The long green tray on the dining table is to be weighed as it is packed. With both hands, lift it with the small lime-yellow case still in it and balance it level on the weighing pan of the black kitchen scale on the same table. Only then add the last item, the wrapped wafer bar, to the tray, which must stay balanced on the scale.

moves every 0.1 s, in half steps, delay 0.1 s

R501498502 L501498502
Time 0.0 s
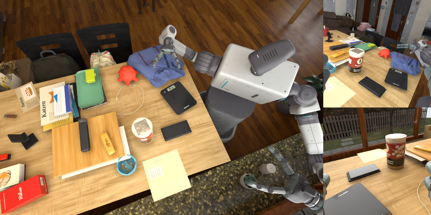C564 R509698415491516402401503510126t500425646i512574647m488574647e586749461 L591655266422510562561486578126t500575645i512426647m488426647e696709276

R502492503e490504495 L502490503
R503480505498500501500e477506486 L504474507498500501500e484490508
R501464506e469496479 L504456510e474476516
R501452506e468484482 L502446508e475460520
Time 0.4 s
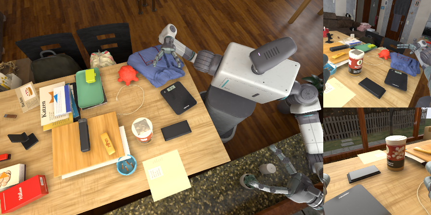C564 R509695416491515402401503510126t500425646i512574647m488574647e583750460 L591651267422510562561487578126t500575645i512426647m488426647e694708276

R502442503e467474488 L501438506e477448519
R501448502500500500500e473470491 L502448503e479450520
R500452500e480468491 L500454500e484450519
R502456499e486466492 L499458498e485450518
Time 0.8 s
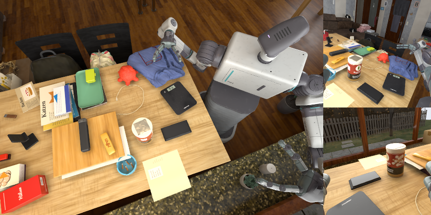C564 R509684416491514401401503510126t500425646i512574647m488574647e577745457 L592639268422510562561487578126t500575645i512426647m488426647e690698280

R502456499e489466493 L501458497e487452517
R500460500e490466492 L502462499e487456517
R500462500e490466492 L500464500e487458517
R500464500e492466491 L499470498e485460518
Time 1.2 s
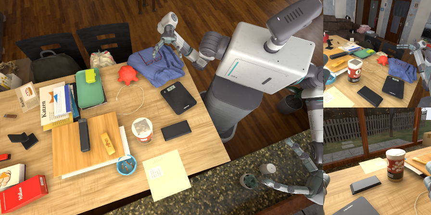C564 R509675416491514401401503510126t500425646i512574647m488574647e574737455 L591630267422510562561487578126t500575645i512426647m488426647e687688284

R500474500502500499500e501468486 L499478498e486466520
R500488500e500482488 L498492497502500499500e488484515
Re499496494 L500500500e491498505
hold
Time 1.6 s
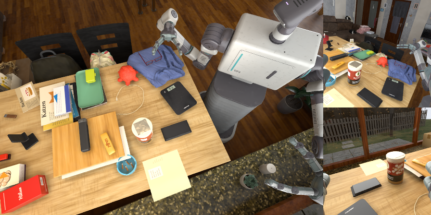C564 R509671416491515402401503510126t500425646i512574647m488574647e574731453 L591627267423510562561486578126t500575645i512426647m488426647e685681288

hold
hold
R489502505501506490500t500503500i500498500m500498500e512490523
R471510506502512480500t500508500i500492500m500492500e523480542
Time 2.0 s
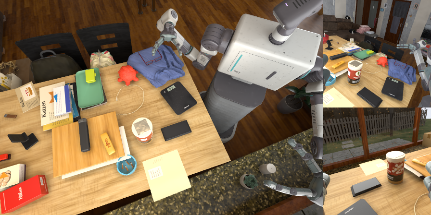C564 R509671415491515402401504510126t500425646i512574647m488574647e574731453 L591628266422510562561486578126t500575645i512426647m488426647e684682288

R456518508503516470500t500512500i500488500m500488500e516480542
R447522509503520463500t500511500i500489500m500489500
R438526510503524458500t500508499i500490499m500490499
R436526511504526457500t500506500i500489500m500489500
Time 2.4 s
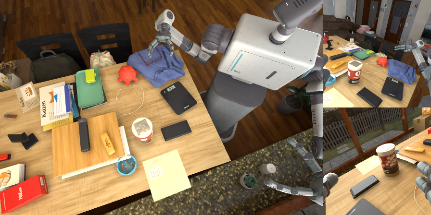C564 R498676417483521404407527523106t500438646i512561647m488561647e576727461 L591627266422510562561486578126t500575645i512426647m488426647e685681288

R436526511503526456500t500505500i500489500m500489500
R435526509503526456500t500506500i500488500m500488500
R433528509503528456500t500507500i500489500m500489500
R435526505504528457500t500508500i500489500m500489500
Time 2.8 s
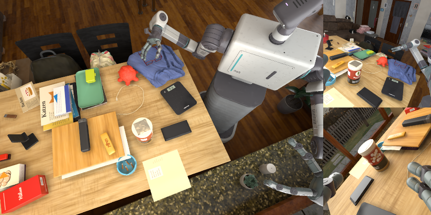C564 R483683418474531409427555540085t500445646i512547647m488547647e572723469 L591627266422510562561486578126t500575645i512426647m488426647e684681288

R437524501504528457500t500508500i500488500m500488500
R438524498505530459500t500509500i500488500m500488500 L503498501
R436526495505532459500t500509500i500488500m500488500
R435526490505534459500t500509500i500495500m500495500
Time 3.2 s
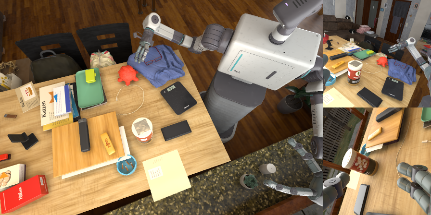C564 R468689418467544417458572555062t500455646i512534647m488534647e565718476 L591628266422510562561486578126t500575645i512426647m488426647e684681288

R437524489505534462500t500510500i500495500m500495500
R438524487506534464500t500512500e444476516
R438524484506536464500t500502499i500497499m500497499
R441522480506536464500t500509498i500491498m500491498
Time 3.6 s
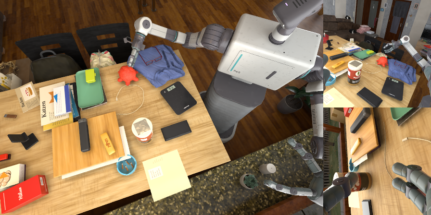C564 R454696415463558428496577564044t500467646i512528647m488528647e554712481 L591628266422510562561486578126t500575645i512426647m488426647e684681288

R441522480506536464500t500504500i500499500m500499500
R439524477507538463500t500507499i500497499m500497499
R440524476509538464500t500501501i500504501m500504501
R439522474510538466500
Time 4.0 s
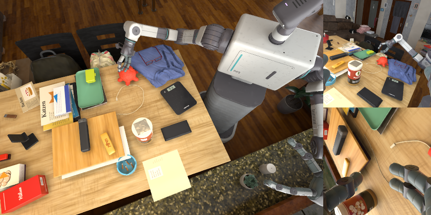C564 R440703411463572441535569564034t500473645i512524646m488524646e538704483 L591628266422510562561486578126t500575645i512426647m488426647e684681288

R441522473508538467500i500503501m500503501
R440522471507538465500
R441522473508536467500
R442522475508536467500
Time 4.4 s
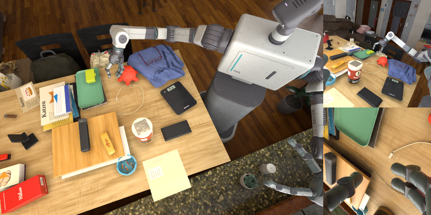C564 R426709405470584455567552553038t500472646i512527647m488527647e521695479 L591628266422510562561486578126t500575645i512426647m488426647e685682288

R449520478506534471500
R457516480506528475500
R463512483505524478500
R467510485506520482500
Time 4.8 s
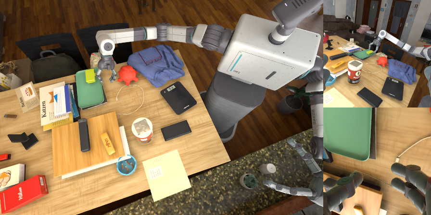C564 R415714400480592466587532537038t500472646i512527647m488527647e506684471 L591628266422510562561486578126t500575645i512426647m488426647e685682288

R475508490503516486500
R481504493501512490500
R492500498501508494500
hold
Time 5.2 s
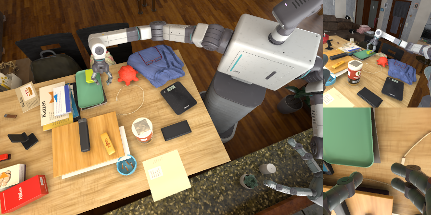C564 R410717398486594470593522528038t500472646i512527647m488527647e498676464 L591628266422510562561486578126t500575645i512426647m488426647e685682288

hold
hold
hold
R504494500
R506492501
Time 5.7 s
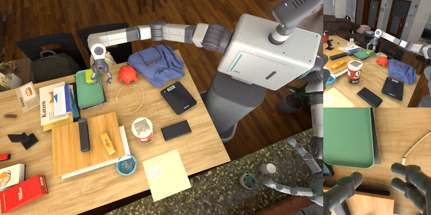C564 R410717398486595471594522527038t500472646i512527647m488527647e497676464 L591628266422510562561486578126t500575645i512426647m488426647e685682288

R506492501
R506494501
hold
hold
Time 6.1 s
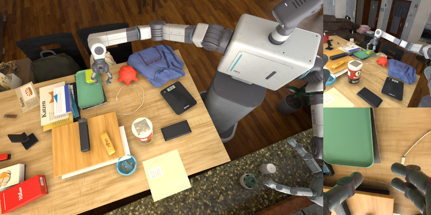C564 R410716398486595471594522527038t500472646i512527647m488527647e498676464 L591628266422510562561486578126t500575645i512426647m488426647e685682288

R497516495
R493540488
R490556483
R488566481500500500500
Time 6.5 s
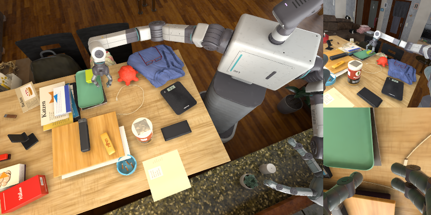C564 R409722396486595471594522527038t500472646i512527647m488527647e497676463 L591628266422510562561486578126t500575645i512426647m488426647e685682288

R488566481e484506470
R491562482500500500500e488510470
R495554484
R497542488
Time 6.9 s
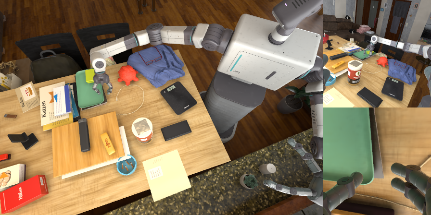C564 R406737391487595471594521528038t500472646i512527647m488527647e495677458 L590628266422510562561486578126t500575645i512426647m488426647e685682288

R498532492
R500524493
R509512499498498501500
R519502505498494501500
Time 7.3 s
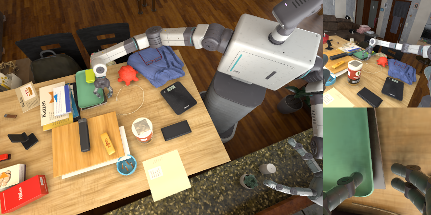C564 R405745389487595471594521528038t500472646i512527647m488527647e494679454 L591628266422510562561486578126t500575645i512426647m488426647e685682288

R524496509499492503500
R524496509499492503500
R524496509498492501500
R523496507500492500500
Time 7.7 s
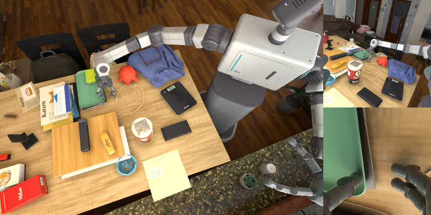C564 R409745391487594470592523533038t500472646i512527647m488527647e496680458 L591627266422510562561486578126t500575645i512426647m488426647e685682288

R521496508501492502500
R522498510499492503500
R524498509498492501500
R521496508498492501500
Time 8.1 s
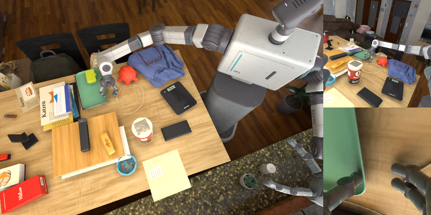C564 R413745392488594469589524538038t500472646i512527647m488527647e499681462 L591628266423510562561486578126t500575645i512426647m488426647e685682288

R515496505
R507496503
R499494498499500503500
R495492496
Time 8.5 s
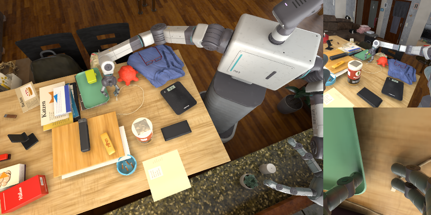C564 R415745393488594468588525540038t500472646i512527647m488527647e500682464 L591628266422510562561486578126t500575645i512426647m488426647e685682288

hold
R500494500
hold
hold
R501496502496500512500t500503500i500497500m500497500
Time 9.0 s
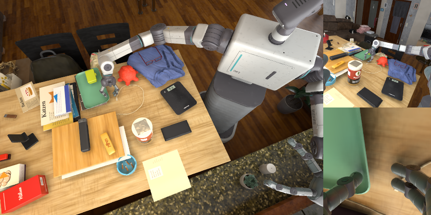C564 R414745392487594468588526540038t500472646i512527647m488527647e500682464 L591628266422510562561486578126t500575645i512426647m488426647e685682288

R499496503490500522500t500509500i500491500m500491500
R501496506489500523500t500503499i500498499m500498499
R499494503489500523500t500511497i500492498m500492498
R497496502490500525500t500504500i500496500m500496500
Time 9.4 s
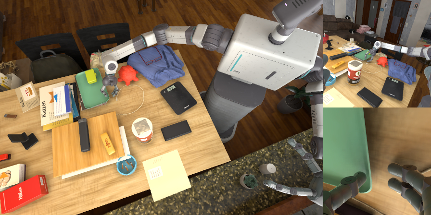C564 R414745393476590462584538538027t500477646i512522647m488522647e505686468 L591628266423510562561486578126t500575645i512426647m488426647e685682288

R497498502490500525500
R498498504489500523500t500502501i500497501m500497501
R498498504489500523500t500505498i500496499m500496499
R498500504489500523500t500514494i500490496m500490496
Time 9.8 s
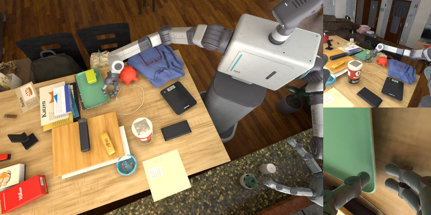C564 R412744393461581455575556535019t500482645i512518647m488518647e512692473 L591628266422510562561486578126t500575645i512426647m488426647e685682288

R497500502490500522500t500501500i500499500m500499500
R498498504493500516500t500503499i500497499m500497499
R501496502t500493503i500504502m500504502
Rt500495502
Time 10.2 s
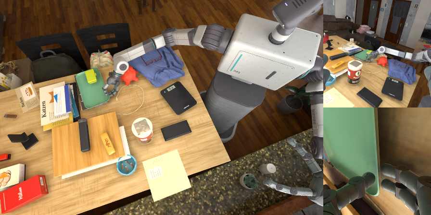C564 R411745393450571450566568531008t500488643i512513645m488513645e518698474 L591628266422510562561486578126t500575645i512426647m488426647e685682288

Rt500498502i500500501m500500501
Rt500503501i500497501m500497501
hold
Rt500504500i500496500m500496500
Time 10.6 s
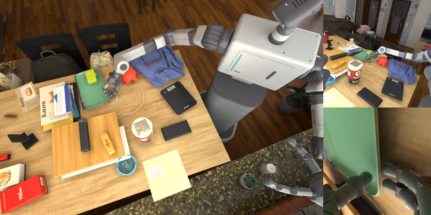C564 R411745393449570450566569530011t500486645i512514646m488514646e519698474 L591628266422510562561486578126t500575645i512426647m488426647e685682288

Rt500505500i500495500m500495500
Ri500494500m500495500
Rt500505500i500494500m500495500
Rt500504498i500496498m500497498
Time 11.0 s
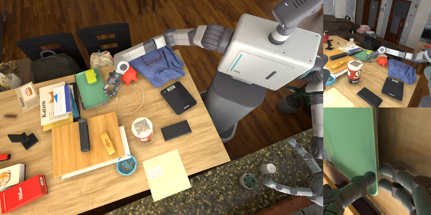C564 R411745393449570450566569530002t500490646i512510647m488509647e519698474 L591628266422510562561486578126t500575645i512426647m488426647e685682288

Rt500513493i500490494m500491495
Rt500521488i500483491m500485492
Rt500523486i500481490m500483491
Rt500522487m500484492
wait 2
R510492501499496498500 L489510516492504502500t500494500i500506500m500506500
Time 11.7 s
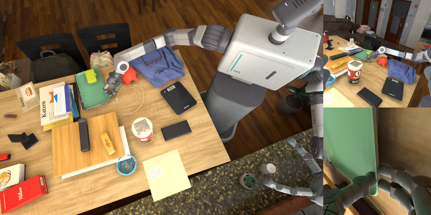C564 R411745393450571450566569530000t500493645i512508646m488507645e519698474 L591628266422510562561486578126t500575645i512426647m488426647e685682288

R520490502501490497500 L473526533485508507500t500489500i500511500m500511500
R531488504500486496500 L459538548479512511500t500488500i500512500m500512500
R536486506499484494500 L452546555474516511500t500490500i500511500m500511500
R543482504498482492500 L448550557470516512500t500493500i500511500m500511500
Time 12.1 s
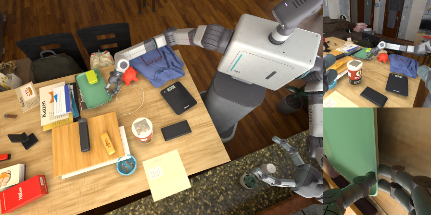C564 R415744394456572447566566535000t500493645i512508646m488507645e520698476 L583634274426514566567499575109t500564646i512438647m488438647e681685289

R547482504499480491500 L446552561470516512500t500495500i500511500m500511500
R550482505499478491500 L444556565471518513500t500495500i500511500m500511500
R550482505498476492500 L446554561471518513500t500494500i500511500m500511500
R551484506499476494500 L445552560468518513500t500492500i500511500m500511500
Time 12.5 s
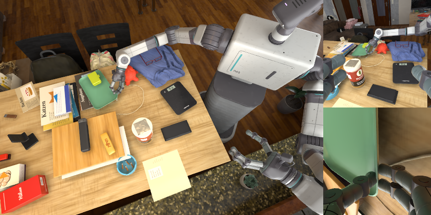C564 R425741394469574440564562545000t500493644i512508646m488507645e523697479 L571647287434523571575521563088t500556646i512451647m488451647e673689292

R553486505499476494500 L444552562468518513500t500492500i500511500m500511500
R553490505500476496500 L444554565468516513500t500491500i500512500m500512500
R551490506501474497500 L443554563471516513500t500491500i500512500m500512500
R552494508501474497500 L443554563471518513500t500491500i500512500m500512500
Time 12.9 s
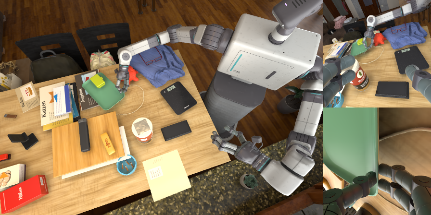C564 R436739395483575436557560556000t500493644i512508646m488507645e526697481 L558659300440534573579542545065t500547646i512464647m488464647e665692296

R551496506499476498500 L444552562468516513500t500491500i500513500m500513500
R554496504500476500500 L444552562468516513500t500489500i500506500m500506500
R554496504500474500500 L447552563471516513500t500488500i500506500m500506500
R558496502500474500500 L445554564471516513500t500487500
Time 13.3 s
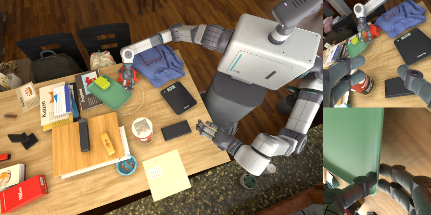C564 R448739397496575434547559566000t500493644i512509646m488506645e530697484 L545672314447545571579557523042t500535646i512476647m488476647e657694300

R558496499498476501500 L444552562468516513500t500497499i500504499m500504499
R560496498498474501500 L443554563468518513500t500491497i500509498m500509498
R558498502499474498500 L444554565468518513500t500495500i500501500m500501500
R554498507499476498500 L445554564471516513500t500492499i500503499m500503499
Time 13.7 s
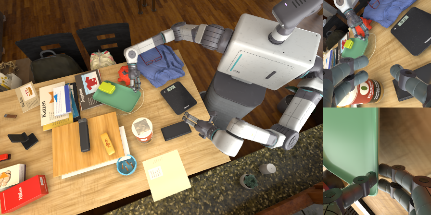C564 R460739397508575435533560573000t500493644i512508646m488506646e534696487 L532685327451556567574567498025t500525645i512482646m488482646e648694304

R552496512499476498500 L445554564472514512500t500501501i500496501m500496501
R550496516500476496500 L449562562477510509500t500501500
R548496517499476498500 L454566559484508508500
R545498517499476498500e509502504 L459574556491504505500
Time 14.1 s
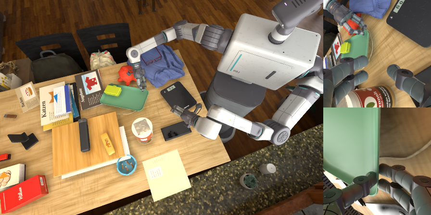C564 R471739399521575437521559578000t500493644i512508646m488506646e537695489 L520699341453565560568570478025t500522645i512480647m488480647e639694310

R541496517499480498500 L461576552
R537496517501482497500 L465578550
R532496518501482497500 L467568546
R527498514499486498500 L473558540
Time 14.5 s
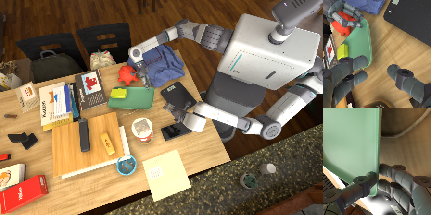C564 R480739403531575441510559580000t500493644i512509646m488506645e539695490 L511715351453565560567570476026t500523645i512479647m488479647e634698318

R524498513499488498500 L479550534e480502524
R519498512500490496500 L483540527
R514496508501492497500 L487526517498500501500
R510496505 L495514510
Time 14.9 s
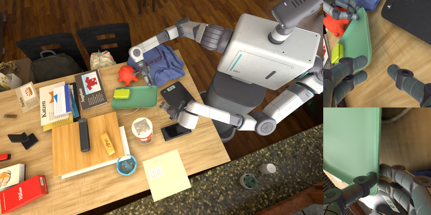C564 R484739406538574444505559581000t500493644i512509646m488506646e540694491 L506726358453565559567570475026t500523645i512479647m488479647e630700324

L500502504
hold
hold
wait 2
R502498499 L506494501
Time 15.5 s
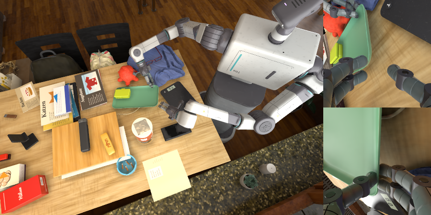C564 R485739406538574445504559581000t500493644i512509646m488506646e540693492 L505727359453565559567570475026t500523645i512479647m488479647e629700325

hold
R501498502
L503496501
hold
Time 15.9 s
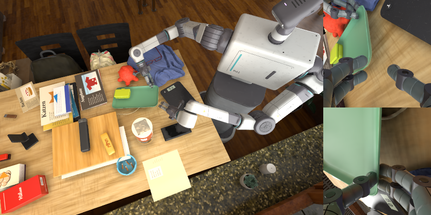C564 R484739406538574445504559581000t500494644i512509646m488507646e540693492 L506727359453565559567570475026t500523645i512479647m488479647e630700325

R503496501
Le499486487
Le498470471
Le499462463
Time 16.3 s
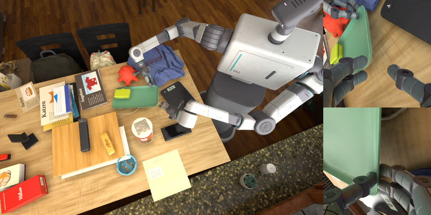C564 R484739406538574445504559581000t500494644i512508646m488507646e540693492 L506727359453565559567570475026t500523645i512479647m488479647e630699323

Le496460467
L499498506498498501500e494466478
L487500517493494504500e489480497
L476508526491492508500e482494516
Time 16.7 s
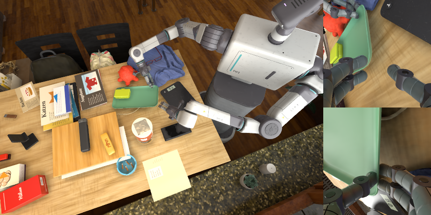C564 R484739406538574445504559581000t500494644i512508646m488507646e540693492 L505727359452566558567570475026t500523645i512479647m488479647e630691316

L469516533489492509500
L469522533490494506500
Rt500520489i500480491 L474524530493496504500
L480524521
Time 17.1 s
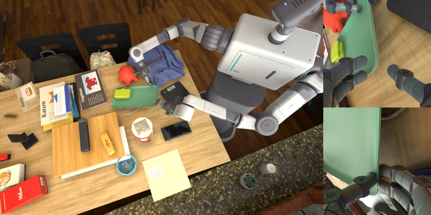C564 R484739406538574445504559581000t500494644i512508646m488507646e540693492 L499731365447567551564572473026t500523645i512479647m488479647e626691321

L484520517e479494523
L491512512e482488513
hold
hold
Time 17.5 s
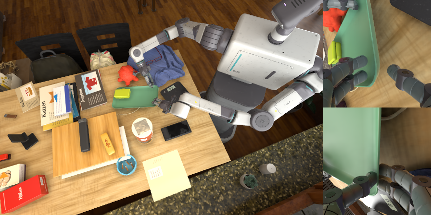C564 R484739406538574445504559581000t500493644i512508646m488506646e540693492 L494736369446568550564572473026t500523645i512479647m488479647e622690325

hold
L503496501t500496501i500505500m500505500
hold
Lt500496500i500506500m500506500
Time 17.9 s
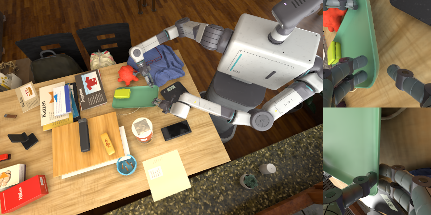C564 R484739406538574445504559581000t500493644i512508646m488506646e540693492 L494736369445567550564572473025t500522645i512480647m488480647e622690325

Lt500494500i500506500m500506500
Lt500494500i500506500m500506500
Lt500495500i500506500m500506500
Lt500494500i500506500m500506500
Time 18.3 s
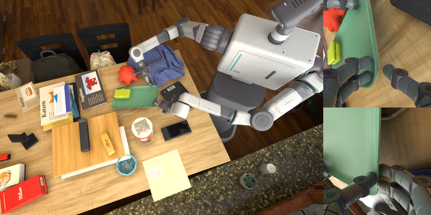C564 R484739406538574445504559581000t500493644i512508646m488506646e540693492 L494736369445567550564572473011t500515646i512487647m488487647e622690325

Lt500500499i500501500m500506500
Lt500500499m500506499
Lt500490496i500509496m500506497
Lt500480491i500515493m500511494
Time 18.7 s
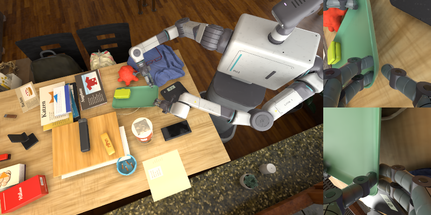C564 R484739406538574445504559581000t500493644i512508646m488506646e540693492 L494736369445567550564572473007t500515646i512489648m488493647e622690325

Lt500478490i500516493m500512493
Lt500481491
Lt500481491i500518492m500514493
Lt500479489i500520490m500516492
Lt500478488i500521489m500517491
hold
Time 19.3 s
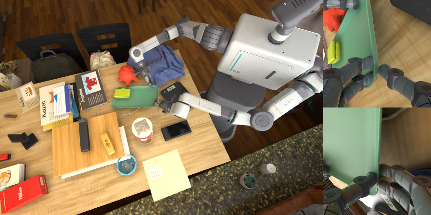C564 R484739406538574445504559581000t500493644i512508646m488506646e540693492 L494736369445568550564572473002t500510645i512490647m488493646e622690325

R506492501499498503500 L506496501501500502500
R510486501500498507500 L510494501502500508500
R514478501503498512500i500480489m500485493 L517490501504500514500
R519470500504496518500 L525486503504498518500
R526464500505494523500 L534484502505496523500t500479489i500523489m500514493
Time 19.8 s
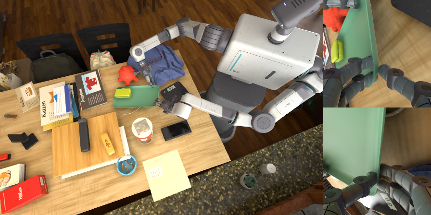C564 R486738406535576446501558582000t500493644i512509647m488506645e542692493 L496735369442564550561575475001t500510644i512489647m488495645e625692323

R536462501507492526500 L546484507507494526500
R549466503506490525500e545500512 L560486510506492525500
R560474506503488517500e555522501 L576490512504490518500
R567486506501486509500e556518503 L585496516503488512500
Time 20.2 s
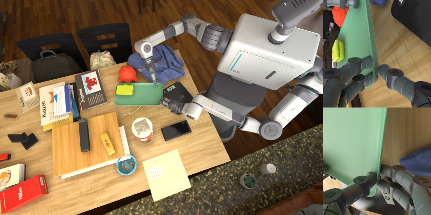C564 R493731407523584451486553584000t500493644i512509647m488506646e550690497 L505732370429551549548585481001t500510644i512489647m488495645e640702317

R569494505500486504500 L589500516501488506500
R570500504498486501500 L589500516499488503500t500480489i500524487
R571502505498486501500e552512494 L588502517499488503500
R569502505500484500500e554526488 L588504517500486500500
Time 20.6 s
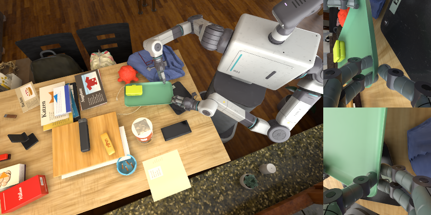C564 R507730408524585454476551582000t500493644i512509647m488506646e562692498 L523732373422547542545588486001t500510644i512489648m488495645e659716318

R566502504499484498500e546510495 L586504518500486500500
R566504504499482498500i500478488m500486493e542494503 L586506518500486500500
R566504504500482500500 L585508520498486501500
R564506505500482500500 L584508521498484501500
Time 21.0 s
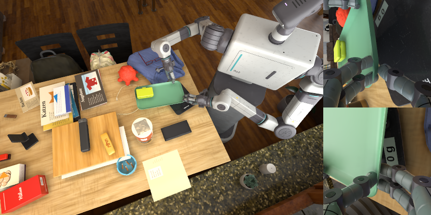C564 R522731409530585457466551579000t500493644i512509647m488506646e574693497 L542733376418547533547588492001t500510644i512489648m488495645e678726326

R564508505500482500500 L585510523500484500500
R560508503498484501500e542490495 L578510520500486500500m500513494
R557510500498486501500e552506485 L570514515498488501500
R551514499499490498500e557514482 L560518510498492501500
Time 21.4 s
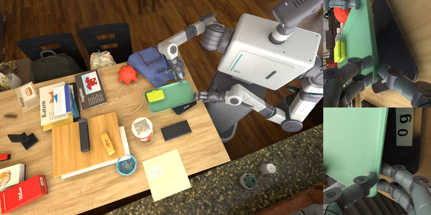C564 R535734410534586461456551574000t500493644i512509647m488506646e583690497 L559735380415547523547588498001t500510644i512489648m488495645e697731338

R546518498e547502485 L551520506
R538518498e536484497 L542520503500498500500
R531514497498498501500e505446523 L533518501
R522510498e458402554 L522514501t500480490i500525486
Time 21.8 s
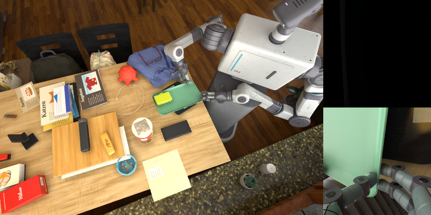C564 R545738410536585463454551572000t500494644i512509647m488506646e593690495 L570739381413547519547588500001t500510644i512489648m488495645e710730344

R513506499500500500500e455422544 L510508501498502501500
hold
hold
hold
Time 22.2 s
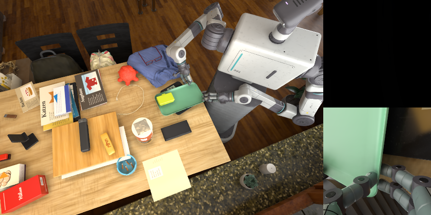C564 R548740410537585463453551572000t500494644i512509647m488506646e587676502 L573741381413546518547588500001t500510644i512489647m488495645e714728345

L501500502500502500500
R502502499500500500500e504512495 L501502502m500512495
R502504499502500499500e506522491 L500504500502502499500
R501504497501500497500e507528489 L502506499502502496500
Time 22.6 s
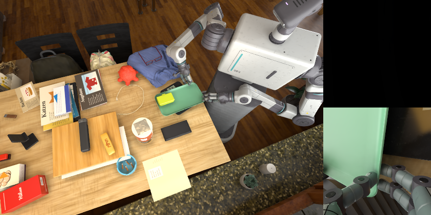C564 R548740410537586463453551572000t500494644i512509647m488506646e587677502 L573741380413546518547588500001t500510644i512489647m488495645e714728345

R502502496501500497500e507528489 L502504499
R501502497502500499500e508528486 L502504499502502499500i500526485
R501500497502500499500e506528487 L502502499502502499500e498496492
R503500498502500496500e502528487 L503502501501502497500e496502490
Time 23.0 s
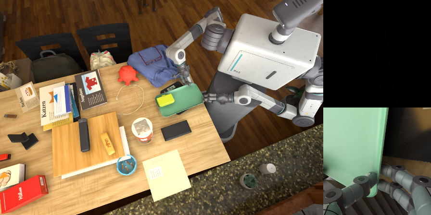C564 R548741409538585465454551573000t500494644i512509647m488506646e588683500 L573742380414548519549587502001t500510644i512489648m488495645e714728344

R501504497e503528486 L503506501502502496500e495506491
R500500496502498499500e506526487 L499498498e498498492
R502502496502498499500e506524487 L502504499502502499500e498498492
R502502499e510522487 L503506501e499498494
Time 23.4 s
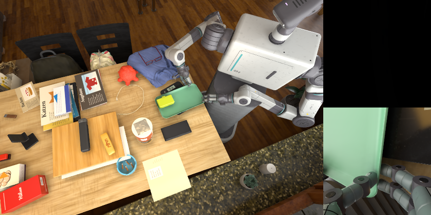C564 R548742409540585466455550574000t500494644i512509647m488506646e589688497 L573743380415550520551586503001t500510645i512489647m488495645e713728343

R502504499t500519489i500477487m500486494e513518487 L501506502e501498497
R502504499e509510492 L501506502e502498499
R503504501 L501506502e501500497
R502506499 L501506502e501500497
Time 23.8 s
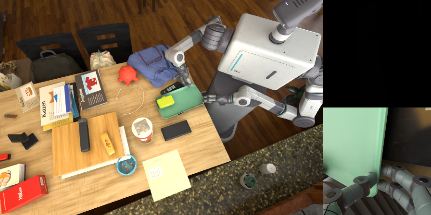C564 R548744409541585467455550574000t500494644i512509646m488506646e591692495 L573745379416550520552586503001t500510645i512489647m488495645e713728343

R502506499 L501504502e501500497
R500496500 L501498502500500500500
L501496502
Li500526484m500511495
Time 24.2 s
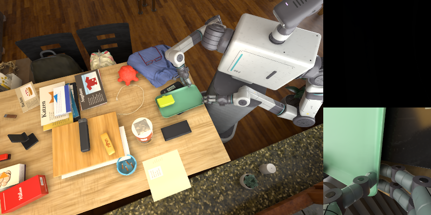C564 R548744409541585467455550574000t500493644i512508646m488506646e591692494 L573745379416550520551586504001t500510645i512490647m488495645e714728344

hold
hold
hold
R502498499500500500500t500513494i500485493m500491496 Lt500487494i500518491m500507497
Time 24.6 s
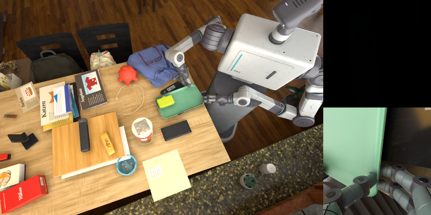C564 R548744409541585467455550574000t500493644i512509646m488506646e591692494 L573745379416550520552586504001t500510645i512490647m488495645e714728344

Rt500503499i500496499m500498499 L501498502t500497498i500504498m500502499
Rt500499500i500501500m500501500 Lt500501500i500499500m500499500
Rt500499500i500501500m500501500 Lt500501500i500499500m500498500
Rt500498500i500501500m500502500 Lt500502500i500499499m500498500
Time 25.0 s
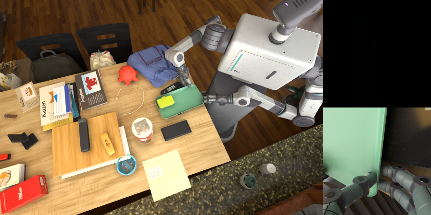C564 R548744409541585467455550574000t500492645i512510647m488507646e591692494 L573745380416550520552586504003t500511645i512488648m488495645e714728344

Rt500498500i500502500m500502500 Lt500502500i500498499m500497500
Rt500494500i500505499m500507500 Lt500505500i500496499m500493500
Rt500494500i500506499 Lt500506500m500493501
Ri500503500 Lm500494501
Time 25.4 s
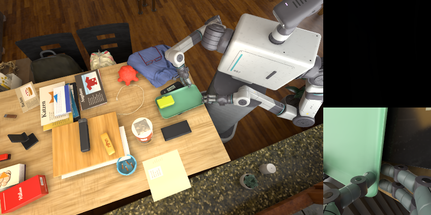C564 R548744409541585467455550574005t500489645i512513647m488510646e591692494 L573745380416550520552586503009t500514645i512485647m488491645e713728343

Rt500497500 Lt500500501i500500499
Rt500495500i500503500m500505500 Lt500503501i500496500m500493501
R501496502t500493501i500505500m500507500 L501496502t500504500i500495500m500493500
R501494502i500505500 L501494502m500494500
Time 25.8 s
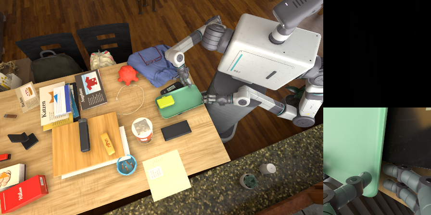C564 R548744409541585467455550574016t500484645i512516646m488516646e591692494 L573745380416550520551586503017t500518646i512483646m488485646e713728343

R503494501 L503494501t500503500
R499488503 L507492496
R493472507t500499500 L518482484
R481454512t500496500i500504500m500503500 L523472469t500504500i500496500m500496500
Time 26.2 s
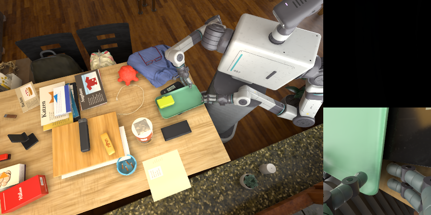C564 R548743409541585467455550574026t500478646i512521646m488522646e591692495 L574744379416550520551586503026t500522645i512479647m488479646e714728343

R465436508t500491500i500509500m500509500 L514464449499500494500t500509500i500491500m500490500
R450428495499502503500t500486500i500514500m500514500 L497458434498500489500t500514500i500486500m500485500
R435436474500502507500t500483500i500517500m500517500 L484458428499500487500t500513500i500487500m500486500
R425444454502502511500t500482500i500519500m500518500 L479458424499500484500i500491500m500491500
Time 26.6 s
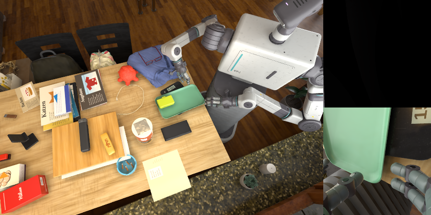C564 R541731410540586466455550574042t500470646i512529647m488529647e582692496 L576737369418553520555584503042t500530646i512471647m488471647e715724334

R422448445502502515500t500481500i500519500m500519500 L482458422498500482500
R424450446502502515500t500481500i500519500m500519500 L491458424497500483500e464460426
R424448446502504515500t500484500i500519500m500519500e363478483 L497456422498500485500e473454430
R426448445501504516500t500482500i500519500m500516500e369462482 L501456422498500485500e480452437
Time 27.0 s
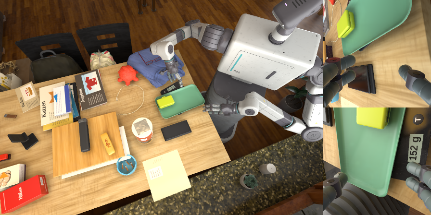C564 R524720399531589468452544576087t500447646i512551647m488551647e553698493 L573729352425563519564577502059t500539646i512463647m488462647e706718318

R427450446501502516500t500483499i500517499m500513500 L504456422498500485500e484450444
R424450446502504518500t500489500m500510500 L506456421498498485500e484450447
R424450446502504518500t500495500m500508500 L506456421498498485500
R426450445501504516500t500498500i500501500 L506456421498500485500
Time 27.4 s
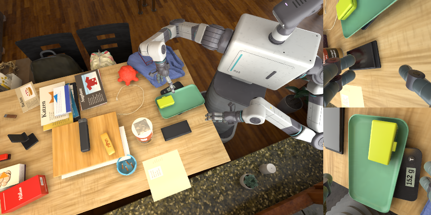C564 R507709387519593468449537578126t500427646i512573646m488570647e527690486 L573720335432571518572569501059t500539646i512462647m488462647e703707305

R426450445501502516500 L505456424498500485500
R423452444502502518500 L507458428499500487500
R425454443502504518500m500499500 L506464438498500489500
R427456442502504518500 L505468447498500489500
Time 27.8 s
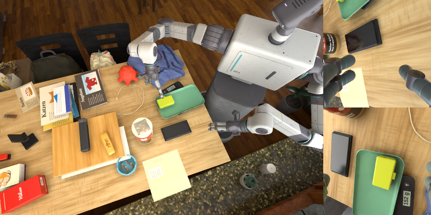C564 R489700374508595469446530579126t500425646i512574646m488575647e508680476 L574712319440578517580561501059t500539646i512462647m488462647e700697297

R425460438502504518500 L504474457499500491500
R425466438502504518500 L504480469499498494500
R425468436502504518500 L503490486
R426474433502502518500
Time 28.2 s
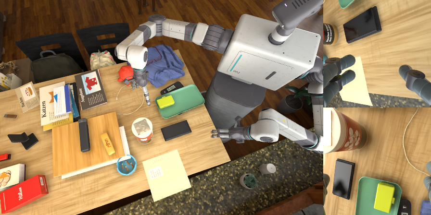C564 R472692361495596471446522581126t500425646i512574646m488574647e495666464 L575707309445582516583555501059t500539646i512462647m488462647e698691293

R427484430501502521500 L503498501
R429494426501504521500
R431508423501504521500
R440524424500504519500
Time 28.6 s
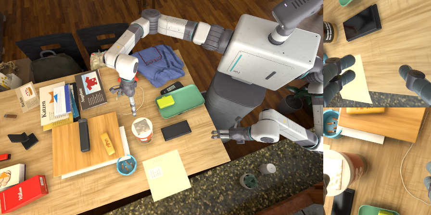C564 R455689345482595473445513583126t500425646i512574646m488574647e488649451 L575707308445582515583555501059t500539646i512462647m488462647e697691293

R451542427502504518500
R459554429502502518500
R465556432501502516500e493476415
R471554441499502514500
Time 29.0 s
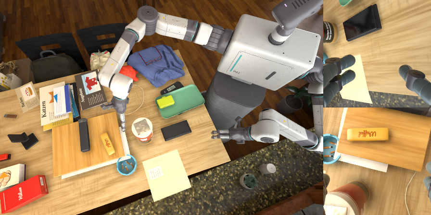C564 R443697329469592476446504584126t500425646i512574646m488574647e485637434 L575707308445582515583555501059t500539646i512462647m488462647e697691293

R476548449500502512500
R480538460499502510500
R487530471500502507500
R491520477499500506500
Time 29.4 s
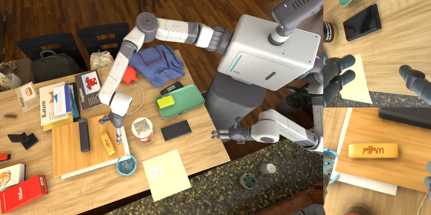C564 R436707317461589477447499585126t500425646i512574646m488574647e485634419 L575707308445582515583555501059t500539646i512462647m488462647e697691293

R498508489499500503500
hold
R502496503
hold
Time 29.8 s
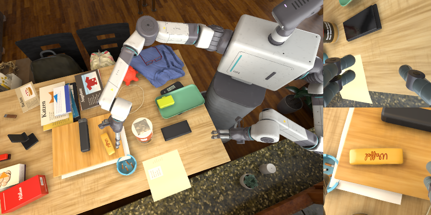C564 R435710313459588477448498585126t500425646i512574646m488574647e485634415 L575707308445582515583555501059t500539646i512462647m488462647e697691293

Ri500501500m500501499
Rt500494497i500506498m500507497
Rt500484490i500516492m500517491
Rt500477484i500523486m500524486
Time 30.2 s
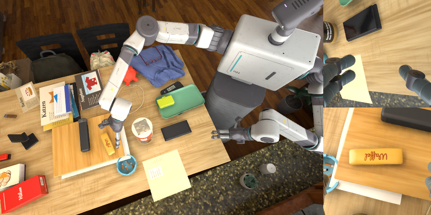C564 R435710314459588477448498585126t500422644i512577645m488577645e485634415 L575707308445582515583555501059t500539646i512462647m488462647e697691293

Rt500478483i500522485m500522485
Rt500486488i500515489m500514489
Rt500494494
hold
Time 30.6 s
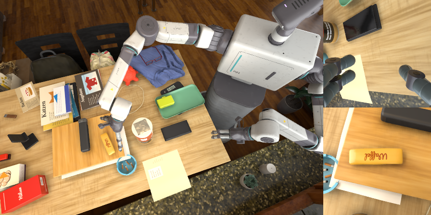C564 R435710314459588477448498585126t500398627i512601630m488601630e485634415 L575707308445582515583555501059t500539646i512462647m488462647e697691293

Rt500500499
R500502500t500504503i500495502m500496502
R491516494t500509508i500489506m500489506
R482530485500502500500t500512510i500488507m500487508e505500455
R471544480500504500500t500509507i500495503m500494504e510498435
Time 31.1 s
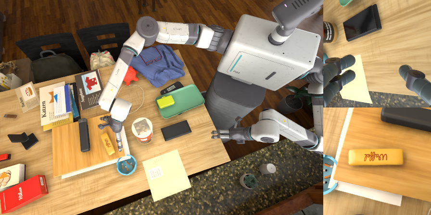C564 R434712313459588477448498585126t500401629i512597632m488597632e485635413 L575707308445582515583555501059t500539646i512462647m488462647e697691293

R469548479499504503500t500504503i500498502m500497502e511504430
R473552483t500503502i500496503m500497502e509518438
R480546486498502501500e506530456
R487540494t500499500m500499500
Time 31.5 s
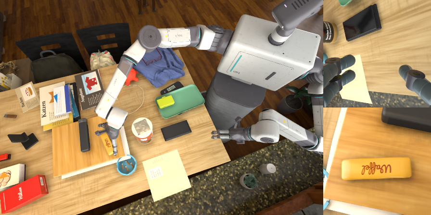C564 R427724308458588479450497586126t500410636i512591636m488590636e487635401 L575707308445582515583555501059t500539646i512462647m488462647e697691293

R494536499t500501501i500496502m500499501
R497526499t500506503i500493503m500496502
R499518498t500502502i500499501m500498502
R500508500t500503502i500498501m500499500
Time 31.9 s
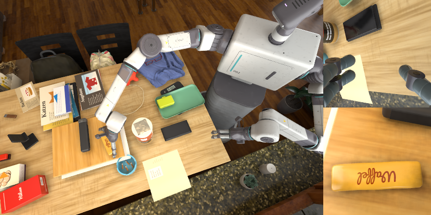C564 R424732307458588479450498587126t500412637i512585639m488588638e488641397 L575707308445582515583555501059t500539646i512462647m488462647e698691293

Rt500498499i500503499m500501500
R504494502t500499499
Rt500504503i500497502m500498502
Rt500511507i500490506m500492506
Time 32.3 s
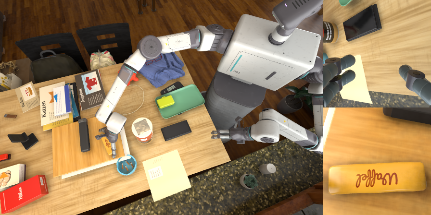C564 R424734307458588478450498587126t500413638i512586640m488587638e488642396 L575707308445582515583555501059t500539646i512462647m488462647e698691293

Rt500512507i500487507m500488508
Rt500512504i500488505m500487506
Rt500510502i500489503m500485504
Rt500503500i500489501m500492502
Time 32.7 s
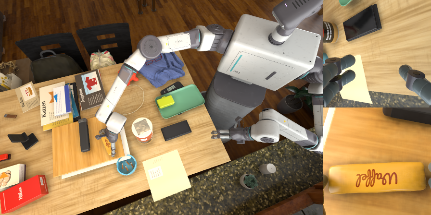C564 R424734307458588478450498587126t500425645i512575646m488577645e488642396 L575707308445582515583555501059t500539646i512462647m488462647e698691293

Rt500498500i500497502m500499501
Rt500505503i500495503m500497503
Rt500512505i500492504m500493503
hold
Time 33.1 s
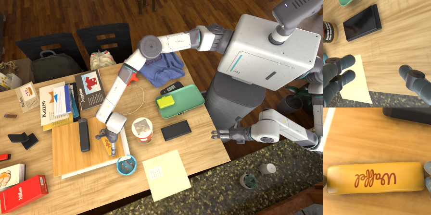C564 R424734307458588478450498587126t500423644i512571647m488574646e488641396 L575707308445582515583555501059t500539646i512462647m488462647e698691293

Rt500516506i500487502m500487503
hold
hold
Rt500515505m500489503
hold
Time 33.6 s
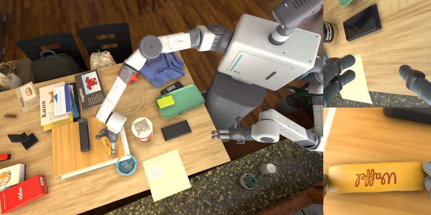C564 R424733307458588478450498587126t500424645i512570646m488573646e488641396 L575707308445582515583555501059t500539646i512462647m488462647e697691293

R506482501
R507460503
R508434514500498500500t500515505i500493502m500487504
R511420529500492500500i500491501m500485504 L504496502
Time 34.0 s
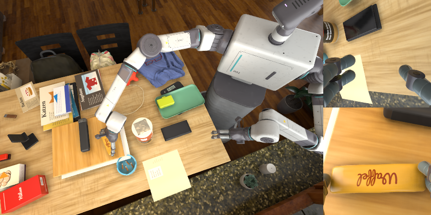C564 R424730307458588478450498587123t500428647i512563648m488573646e488639397 L575707308445582515583555501059t500539646i512462647m488462647e697691293

R512430558500484500500t500505501m500491501
R515454589500476500500t500488495i500506497m500507497
R513478579502478499500t500493495i500505498m500505497
Rt500496496i500505498m500503497
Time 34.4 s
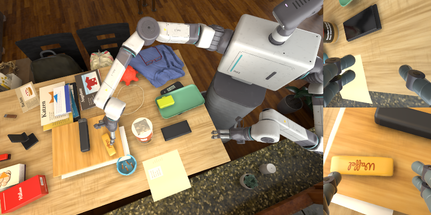C564 R427717319460588473441498581103t500438650i512556649m488559649e485633416 L575707308445582515583555501059t500539646i512462647m488462647e697691293

R502498503t500505498
Rt500505500i500499500m500499500
Rt500510501i500494501m500495501
Rt500501500i500500499m500499500
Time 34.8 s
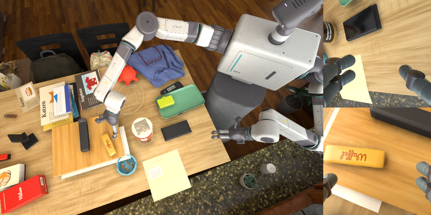C564 R427717323462588473437497578108t500437646i512561647m488562647e485634421 L575707308445582515583555501059t500539646i512462647m488462647e698691293

R502494503i500501500
R504494502 L503504501e496512500
R504494500i500502500e499512498 L502514499e492528502
R503494501e497520502 L502522499e491542501
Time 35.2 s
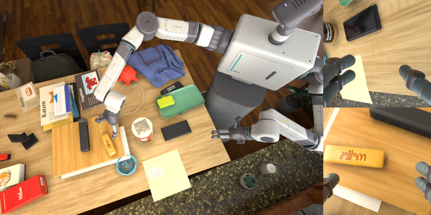C564 R427716323462588472437497578105t500438646i512560647m488561647e485634421 L575707308445582515583555501059t500539646i512462647m488462647e697692293

Re496526505 L502526499500500500500e489546497
Re495534508 L503532501e487554494
Re495538508 L503532501e488558491
Re494540506 L504534502e488558491
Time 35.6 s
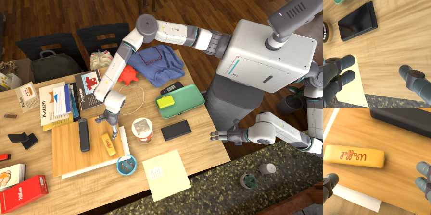C564 R427716323462588472437497578106t500438646i512561647m488561647e484639423 L575714308446582516584555501059t500539646i512462647m488462647e696702293

Re495540503 L503530501e488554491
R504494502e494538501 L503526501e488550491
R503496501e496530498 L502518503e489540493
R503498501e497520495 L502510503e490528495
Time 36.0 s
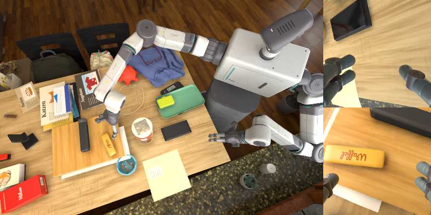C564 R427716323462588472437497578106t500438646i512561647m488561647e483649426 L575722308446582515584555501059t500539646i512462647m488462647e694714291

Re498508492 Le492516498
R504496502
hold
hold
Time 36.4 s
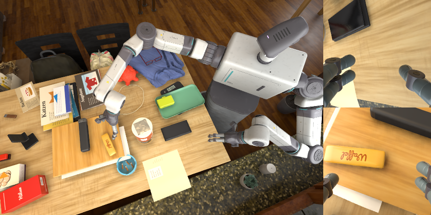C564 R427716323462588472437497578106t500438646i512561647m488561647e483652427 L575723308445582515583555501059t500539646i512462647m488462647e692718291

L503500501
Rt500501500m500499500
R502498499503494501500t500507500i500494500m500494500
R502500496507486500500t500512500i500489500m500488500
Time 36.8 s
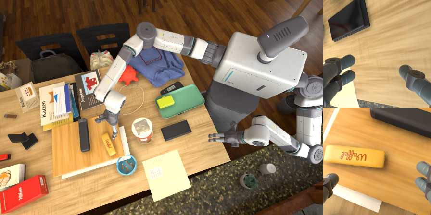C564 R427716323462588473437497578106t500438646i512561647m488561647e483652427 L575723308446582515584555501059t500539646i512462647m488462647e693718291

R502500492512480500500t500511500i500488500m500488500
R503502489515474498500t500507500i500488500m500488500
R502504487518470498500t500504500i500488500m500488500
R502504487518468498500t500504500i500488500m500488500
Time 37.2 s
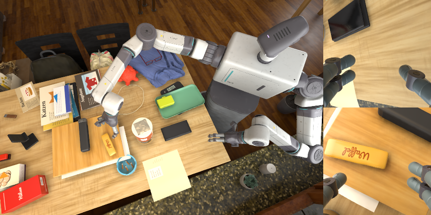C564 R427717321467591475427492568082t500450646i512549647m488548647e482650422 L575723308446582515584555501059t500539646i512462647m488462647e693718291

R502502487520466497500t500506500i500495500m500495500
R500502488520468497500t500508500i500495500m500496500
R502502487518468498500t500509500
R502504487518468498500t500499500i500496500m500496500
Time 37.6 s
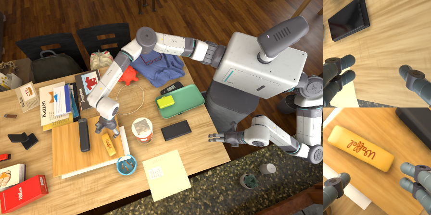C564 R427719318474595481413485546066t500455646i512539647m488539647e483648414 L575723308446582515584555501059t500539646i512462647m488462647e693718291

R502504487518468498500t500504499i500493499m500493499
R501504486518468498500t500501500i500499500m500499500
R501502486518468498500t500507500i500497500m500498500
R502502485518466498500t500502500i500503500m500503500
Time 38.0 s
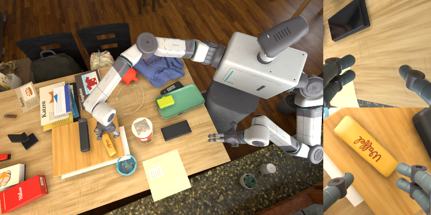C564 R427721315479597488404482521057t500460645i512534646m488534646e483648404 L575723308446582515584555501059t500539646i512462647m488462647e693718291

R503504486518468498500t500501500m500502500
R502504487518468498500
R502504487518468498500
R502504487518468498500
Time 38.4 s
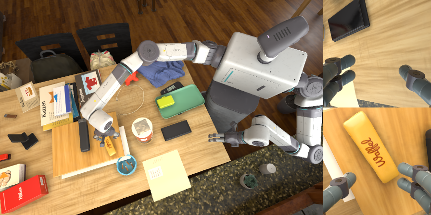C564 R426722312482598497402482494057t500462645i512536646m488536646e485650394 L575723308446582515584555501059t500539646i512462647m488462647e693718291

R503504486518468498500
R502504487519468500500
R502508487519470500500
R503512489516474499500
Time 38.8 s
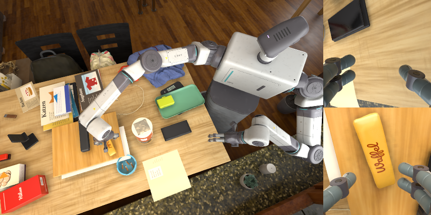C564 R426724309483598506406486468057t500462645i512536646m488536646e488653383 L575723308446582515584555501059t500539646i512462647m488462647e693718291

R501520490512478500500
R500528493509484499500
R500532496506490499500
R501528497
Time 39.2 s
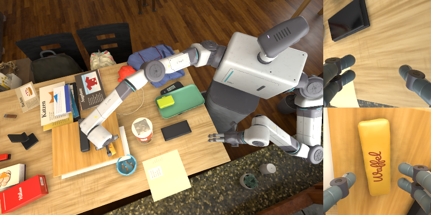C564 R426729306483598513413491452057t500462645i512536646m488536646e491658375 L575723308446582515584555501059t500539646i512462647m488462647e692718291

R500518500
R503506501
hold
hold
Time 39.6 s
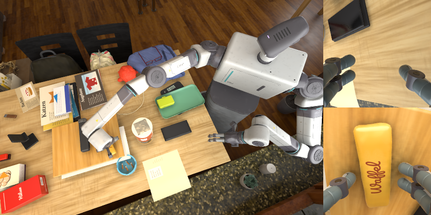C564 R425734305483598514413492450057t500462645i512536646m488536646e492663372 L575723308446582515584555501059t500539646i512462647m488462647e692718291

Rt500506500i500494500m500494500
Rt500512500i500488500m500488500
Rt500512500i500488500m500488500
R503498505499500503500t500512500i500488500m500488500
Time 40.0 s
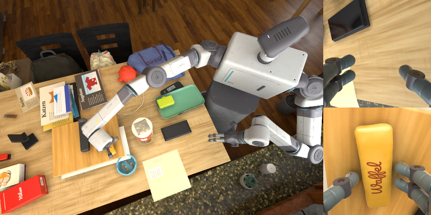C564 R425734305483598514414492450044t500469646i512529647m488529646e493663371 L575723308446582515584555501059t500539646i512462647m488462647e692718291

Rt500502500i500499500m500499500
R502498503t500506498i500497499m500497499
Rt500511496i500493497m500493497
Rt500513496i500491497m500491497
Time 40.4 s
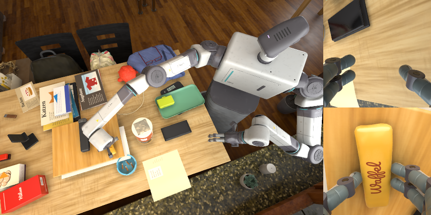C564 R425734305482597514414492450037t500472646i512526647m488526647e492662372 L575723308446582515584555501059t500539646i512462647m488462647e692718291

Rt500514496i500490497m500489497
hold
hold
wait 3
R508474509
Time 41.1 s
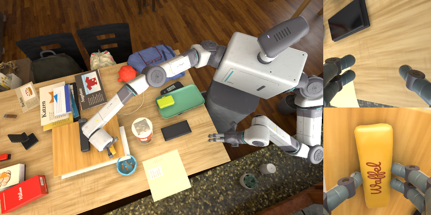C564 R425734305482597514414491450035t500473645i512525646m488525646e492662372 L575723308446582515584555501059t500539646i512462647m488462647e692718291

R510450517
R516424530500502500500t500509498i500494499m500493499e488456533
R521418546500508500500e485452552
R527426568500516500500t500510498i500493499
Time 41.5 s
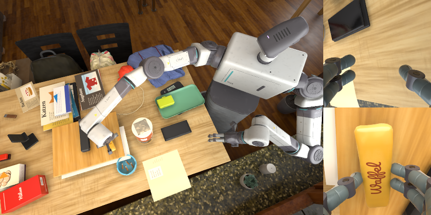C564 R427723309482597514413491451036t500473645i512525646m488525646e490655378 L575723308446582515584555501059t500539646i512462647m488462647e692718291

R535440587500522500500t500511497i500492498m500491498
R538454596500526500500t500512496i500490497m500490497
R538458601502528499500t500513496m500489497
R538458601502528499500
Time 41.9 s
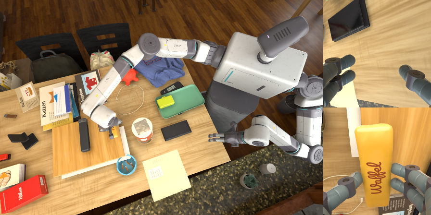C564 R434712328484597516406490466035t500473645i512525646m488525646e486643400 L575723308446582515583555501059t500539646i512462647m488462647e693718291

R538458601502528499500e493506596
R540458600501528497500
R540460600501528497500
R546464598503530498500
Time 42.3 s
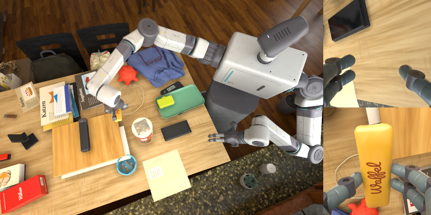C564 R442704349488598518401491486035t500473645i512525646m488525646e484644423 L575723308445582516583555501059t500539646i512462647m488462647e693718291

R551470591503530498500
R540480562503520498500
R524490532502510499500
R516496518504506500500
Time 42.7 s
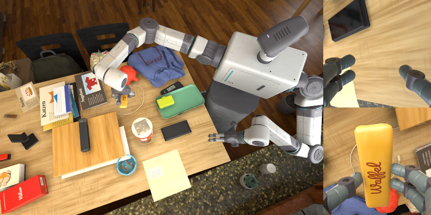C564 R450699364492598520400491502035t500473645i512525646m488525646e485656440 L575723308445582515583555501059t500539646i512462647m488462647e693718291

R517496516504506500500t500509498i500494499m500493498
R517494516502506499500
R515494517500506500500
R515494517500506500500
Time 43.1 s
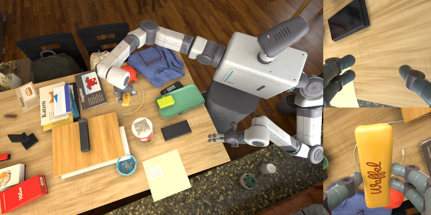C564 R453699367493597521401491507036t500473645i512526646m488525646e485660443 L575723308446582515584555501059t500539646i512462647m488462647e693718291

R515494517500506500500e503510505
R516494514500504500500e504502507
R517494513500504500500e502492508 Le497498499
R516494514500504500500e506484510 Le497500499
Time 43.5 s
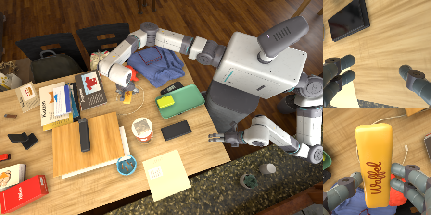C564 R455698370494597521401491510036t500473645i512526646m488525646e485665445 L575723308446582515584555501059t500539646i512462647m488462647e693718291

R518494517500506500500e508474514
R533496527500510500500e524432535
R554502538502514499500e537408545
R566504542500518500500t500510497i500492498m500492498e543414544
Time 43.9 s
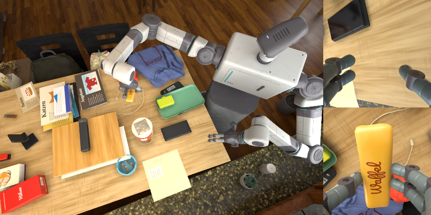C564 R460698373495597522402491516036t500473645i512526646m488525646e488657449 L575723308446582515584555501059t500539646i512462647m488462647e693718291

R581514537500522500500t500512497i500491498m500490498e542438538
R593522530500522500500t500513496i500490497m500489497e536460532
R603530519501522497500
R607534510499520498500
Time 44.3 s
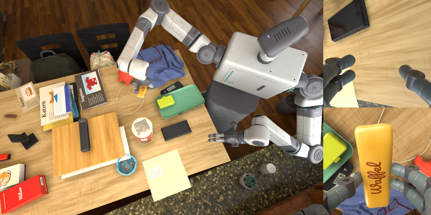C564 R478702381498597523406491531035t500473645i512525646m488525646e498641459 L575723308446582516584555501059t500539646i512462647m488462647e693718291

R604538502499518498500i500491498
R601540497500516500500
R600542490502514499500
R599544489499514498500
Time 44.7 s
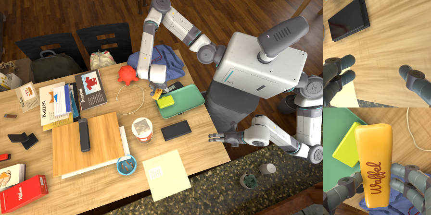C564 R501711381501597523410490544035t500473645i512525646m488525646e500640461 L575723308446582515584555501059t500539646i512462647m488462647e692718291

R600546488499516498500t500510497i500493498m500492498
R599542489500516500500
R600544490500514500500t500509498i500494499
R595546491499514498500
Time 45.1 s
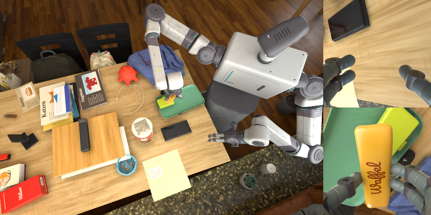C564 R522722378503597523416490553036t500473645i512525646m488525646e493647454 L575723308446582515584555501059t500539646i512462647m488462647e692718291

R586550494499512498500
R567550499500508500500e474644455
R549550503498506501500e493602469
R532546506t500510497i500493498e501560483
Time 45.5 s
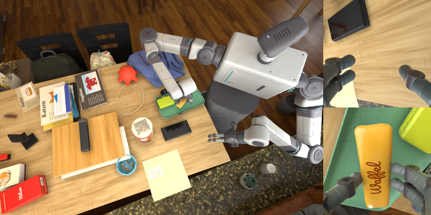C564 R538733377506597522420491559036t500473646i512525647m488525646e484674444 L575723308446583515584555501059t500539646i512462647m488462647e692718291

R522540510t500512497i500492498e501532494
R513530506t500510497i500493498
R507514503m500493498
hold
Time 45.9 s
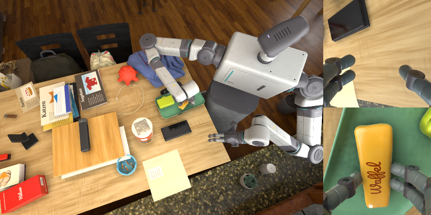C564 R542742378506597522421491560036t500473645i512525646m488525646e485682442 L575723308446582515584555501059t500539646i512462647m488462647e692718291

hold
hold
R500500500
R500502500t500507499i500495499m500494499
Rt500502500i500498500m500498500
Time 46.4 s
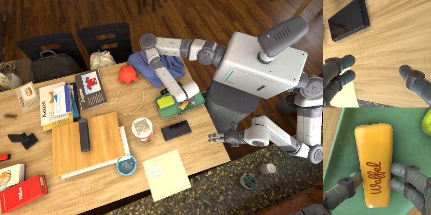C564 R542742378506597522421491560036t500473645i512525646m488525646e485682442 L575723308446582515584555501059t500539646i512462647m488462647e692718291

Rt500499500i500501500m500501500
Rt500499500i500501500m500501500
Rt500498500i500502500m500502500
Rt500497500i500502500m500502500
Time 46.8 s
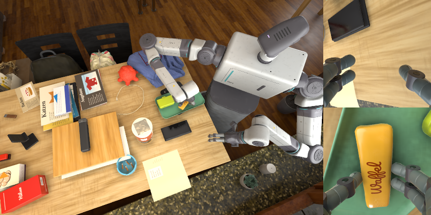C564 R542742378506597521421491560038t500472645i512527647m488527647e485682442 L575723308446582515584555501059t500539646i512462647m488462647e692718291

Rt500493500i500506500m500505500
Rt500493500i500505500
Rt500493500
Rt500494500m500502500
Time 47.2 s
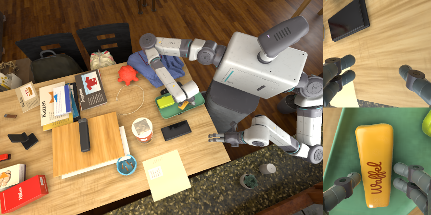C564 R542742378506597522421491560047t500468645i512531647m488531647e485682442 L575723308446582515584555501059t500539646i512462647m488462647e692718291

hold
hold
R501492502
R499476498t500499501
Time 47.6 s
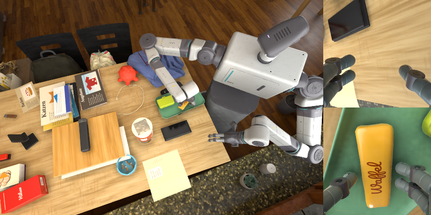C564 R542742378506597521421492560052t500463645i512533647m488533647e485682442 L575723308446582515584555501059t500539646i512462647m488462647e692718291

R494458494t500502501
R481440488t500503500
R465428484t500503500
R450426484
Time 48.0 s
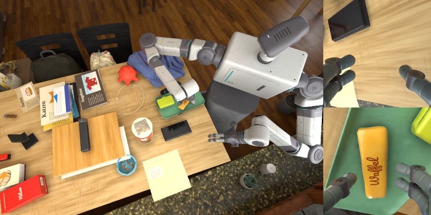C564 R540734376506598521421491560052t500464646i512533647m488533647e484680441 L575723308446582515584555501059t500539646i512462647m488462647e692718291

R440430483
R442438486
R450446488
R461458491
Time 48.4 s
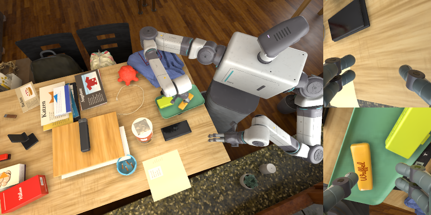C564 R528720372506598521421492560050t500465646i512533647m488533647e485671444 L575723308446582515584555501059t500539646i512462647m488462647e692718291

R470468493
R485480498
R497492502
hold
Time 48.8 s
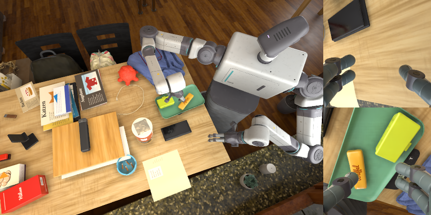C564 R521713370506597522421492560050t500466646i512533647m488533647e485671444 L575723308446582515584555501059t500539646i512462647m488462647e692718291

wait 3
R502498503
hold
hold
R502498503
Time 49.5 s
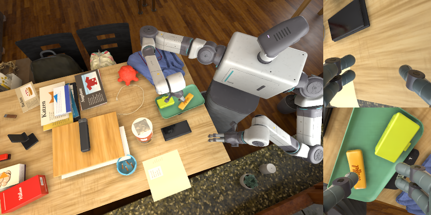C564 R521713370506597522421491560050t500466646i512533647m488533647e485670444 L575723308446582515584555501059t500539646i512462647m488462647e692718291

hold
hold
hold
hold
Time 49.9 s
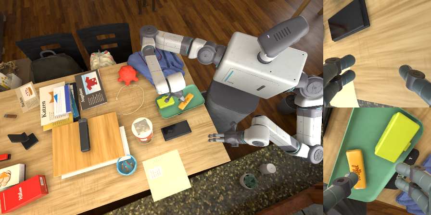C564 R521713370506597522421491560050t500466646i512533647m488533647e485670444 L575723308446582515584555501059t500539646i512462647m488462647e692718291

hold
hold
hold
hold
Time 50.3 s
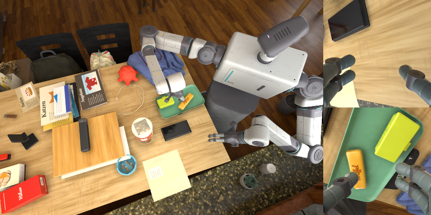C564 R521713370506597522421491560050t500466646i512533647m488533647e485670444 L575723308446582515584555501059t500539646i512462647m488462647e692718291

hold
hold
hold
hold
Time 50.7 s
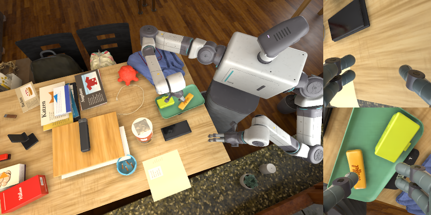C564 R521713370506597522421491560050t500466646i512533647m488533647e485670444 L575723308446582515584555501059t500539646i512462647m488462647e692718291

done
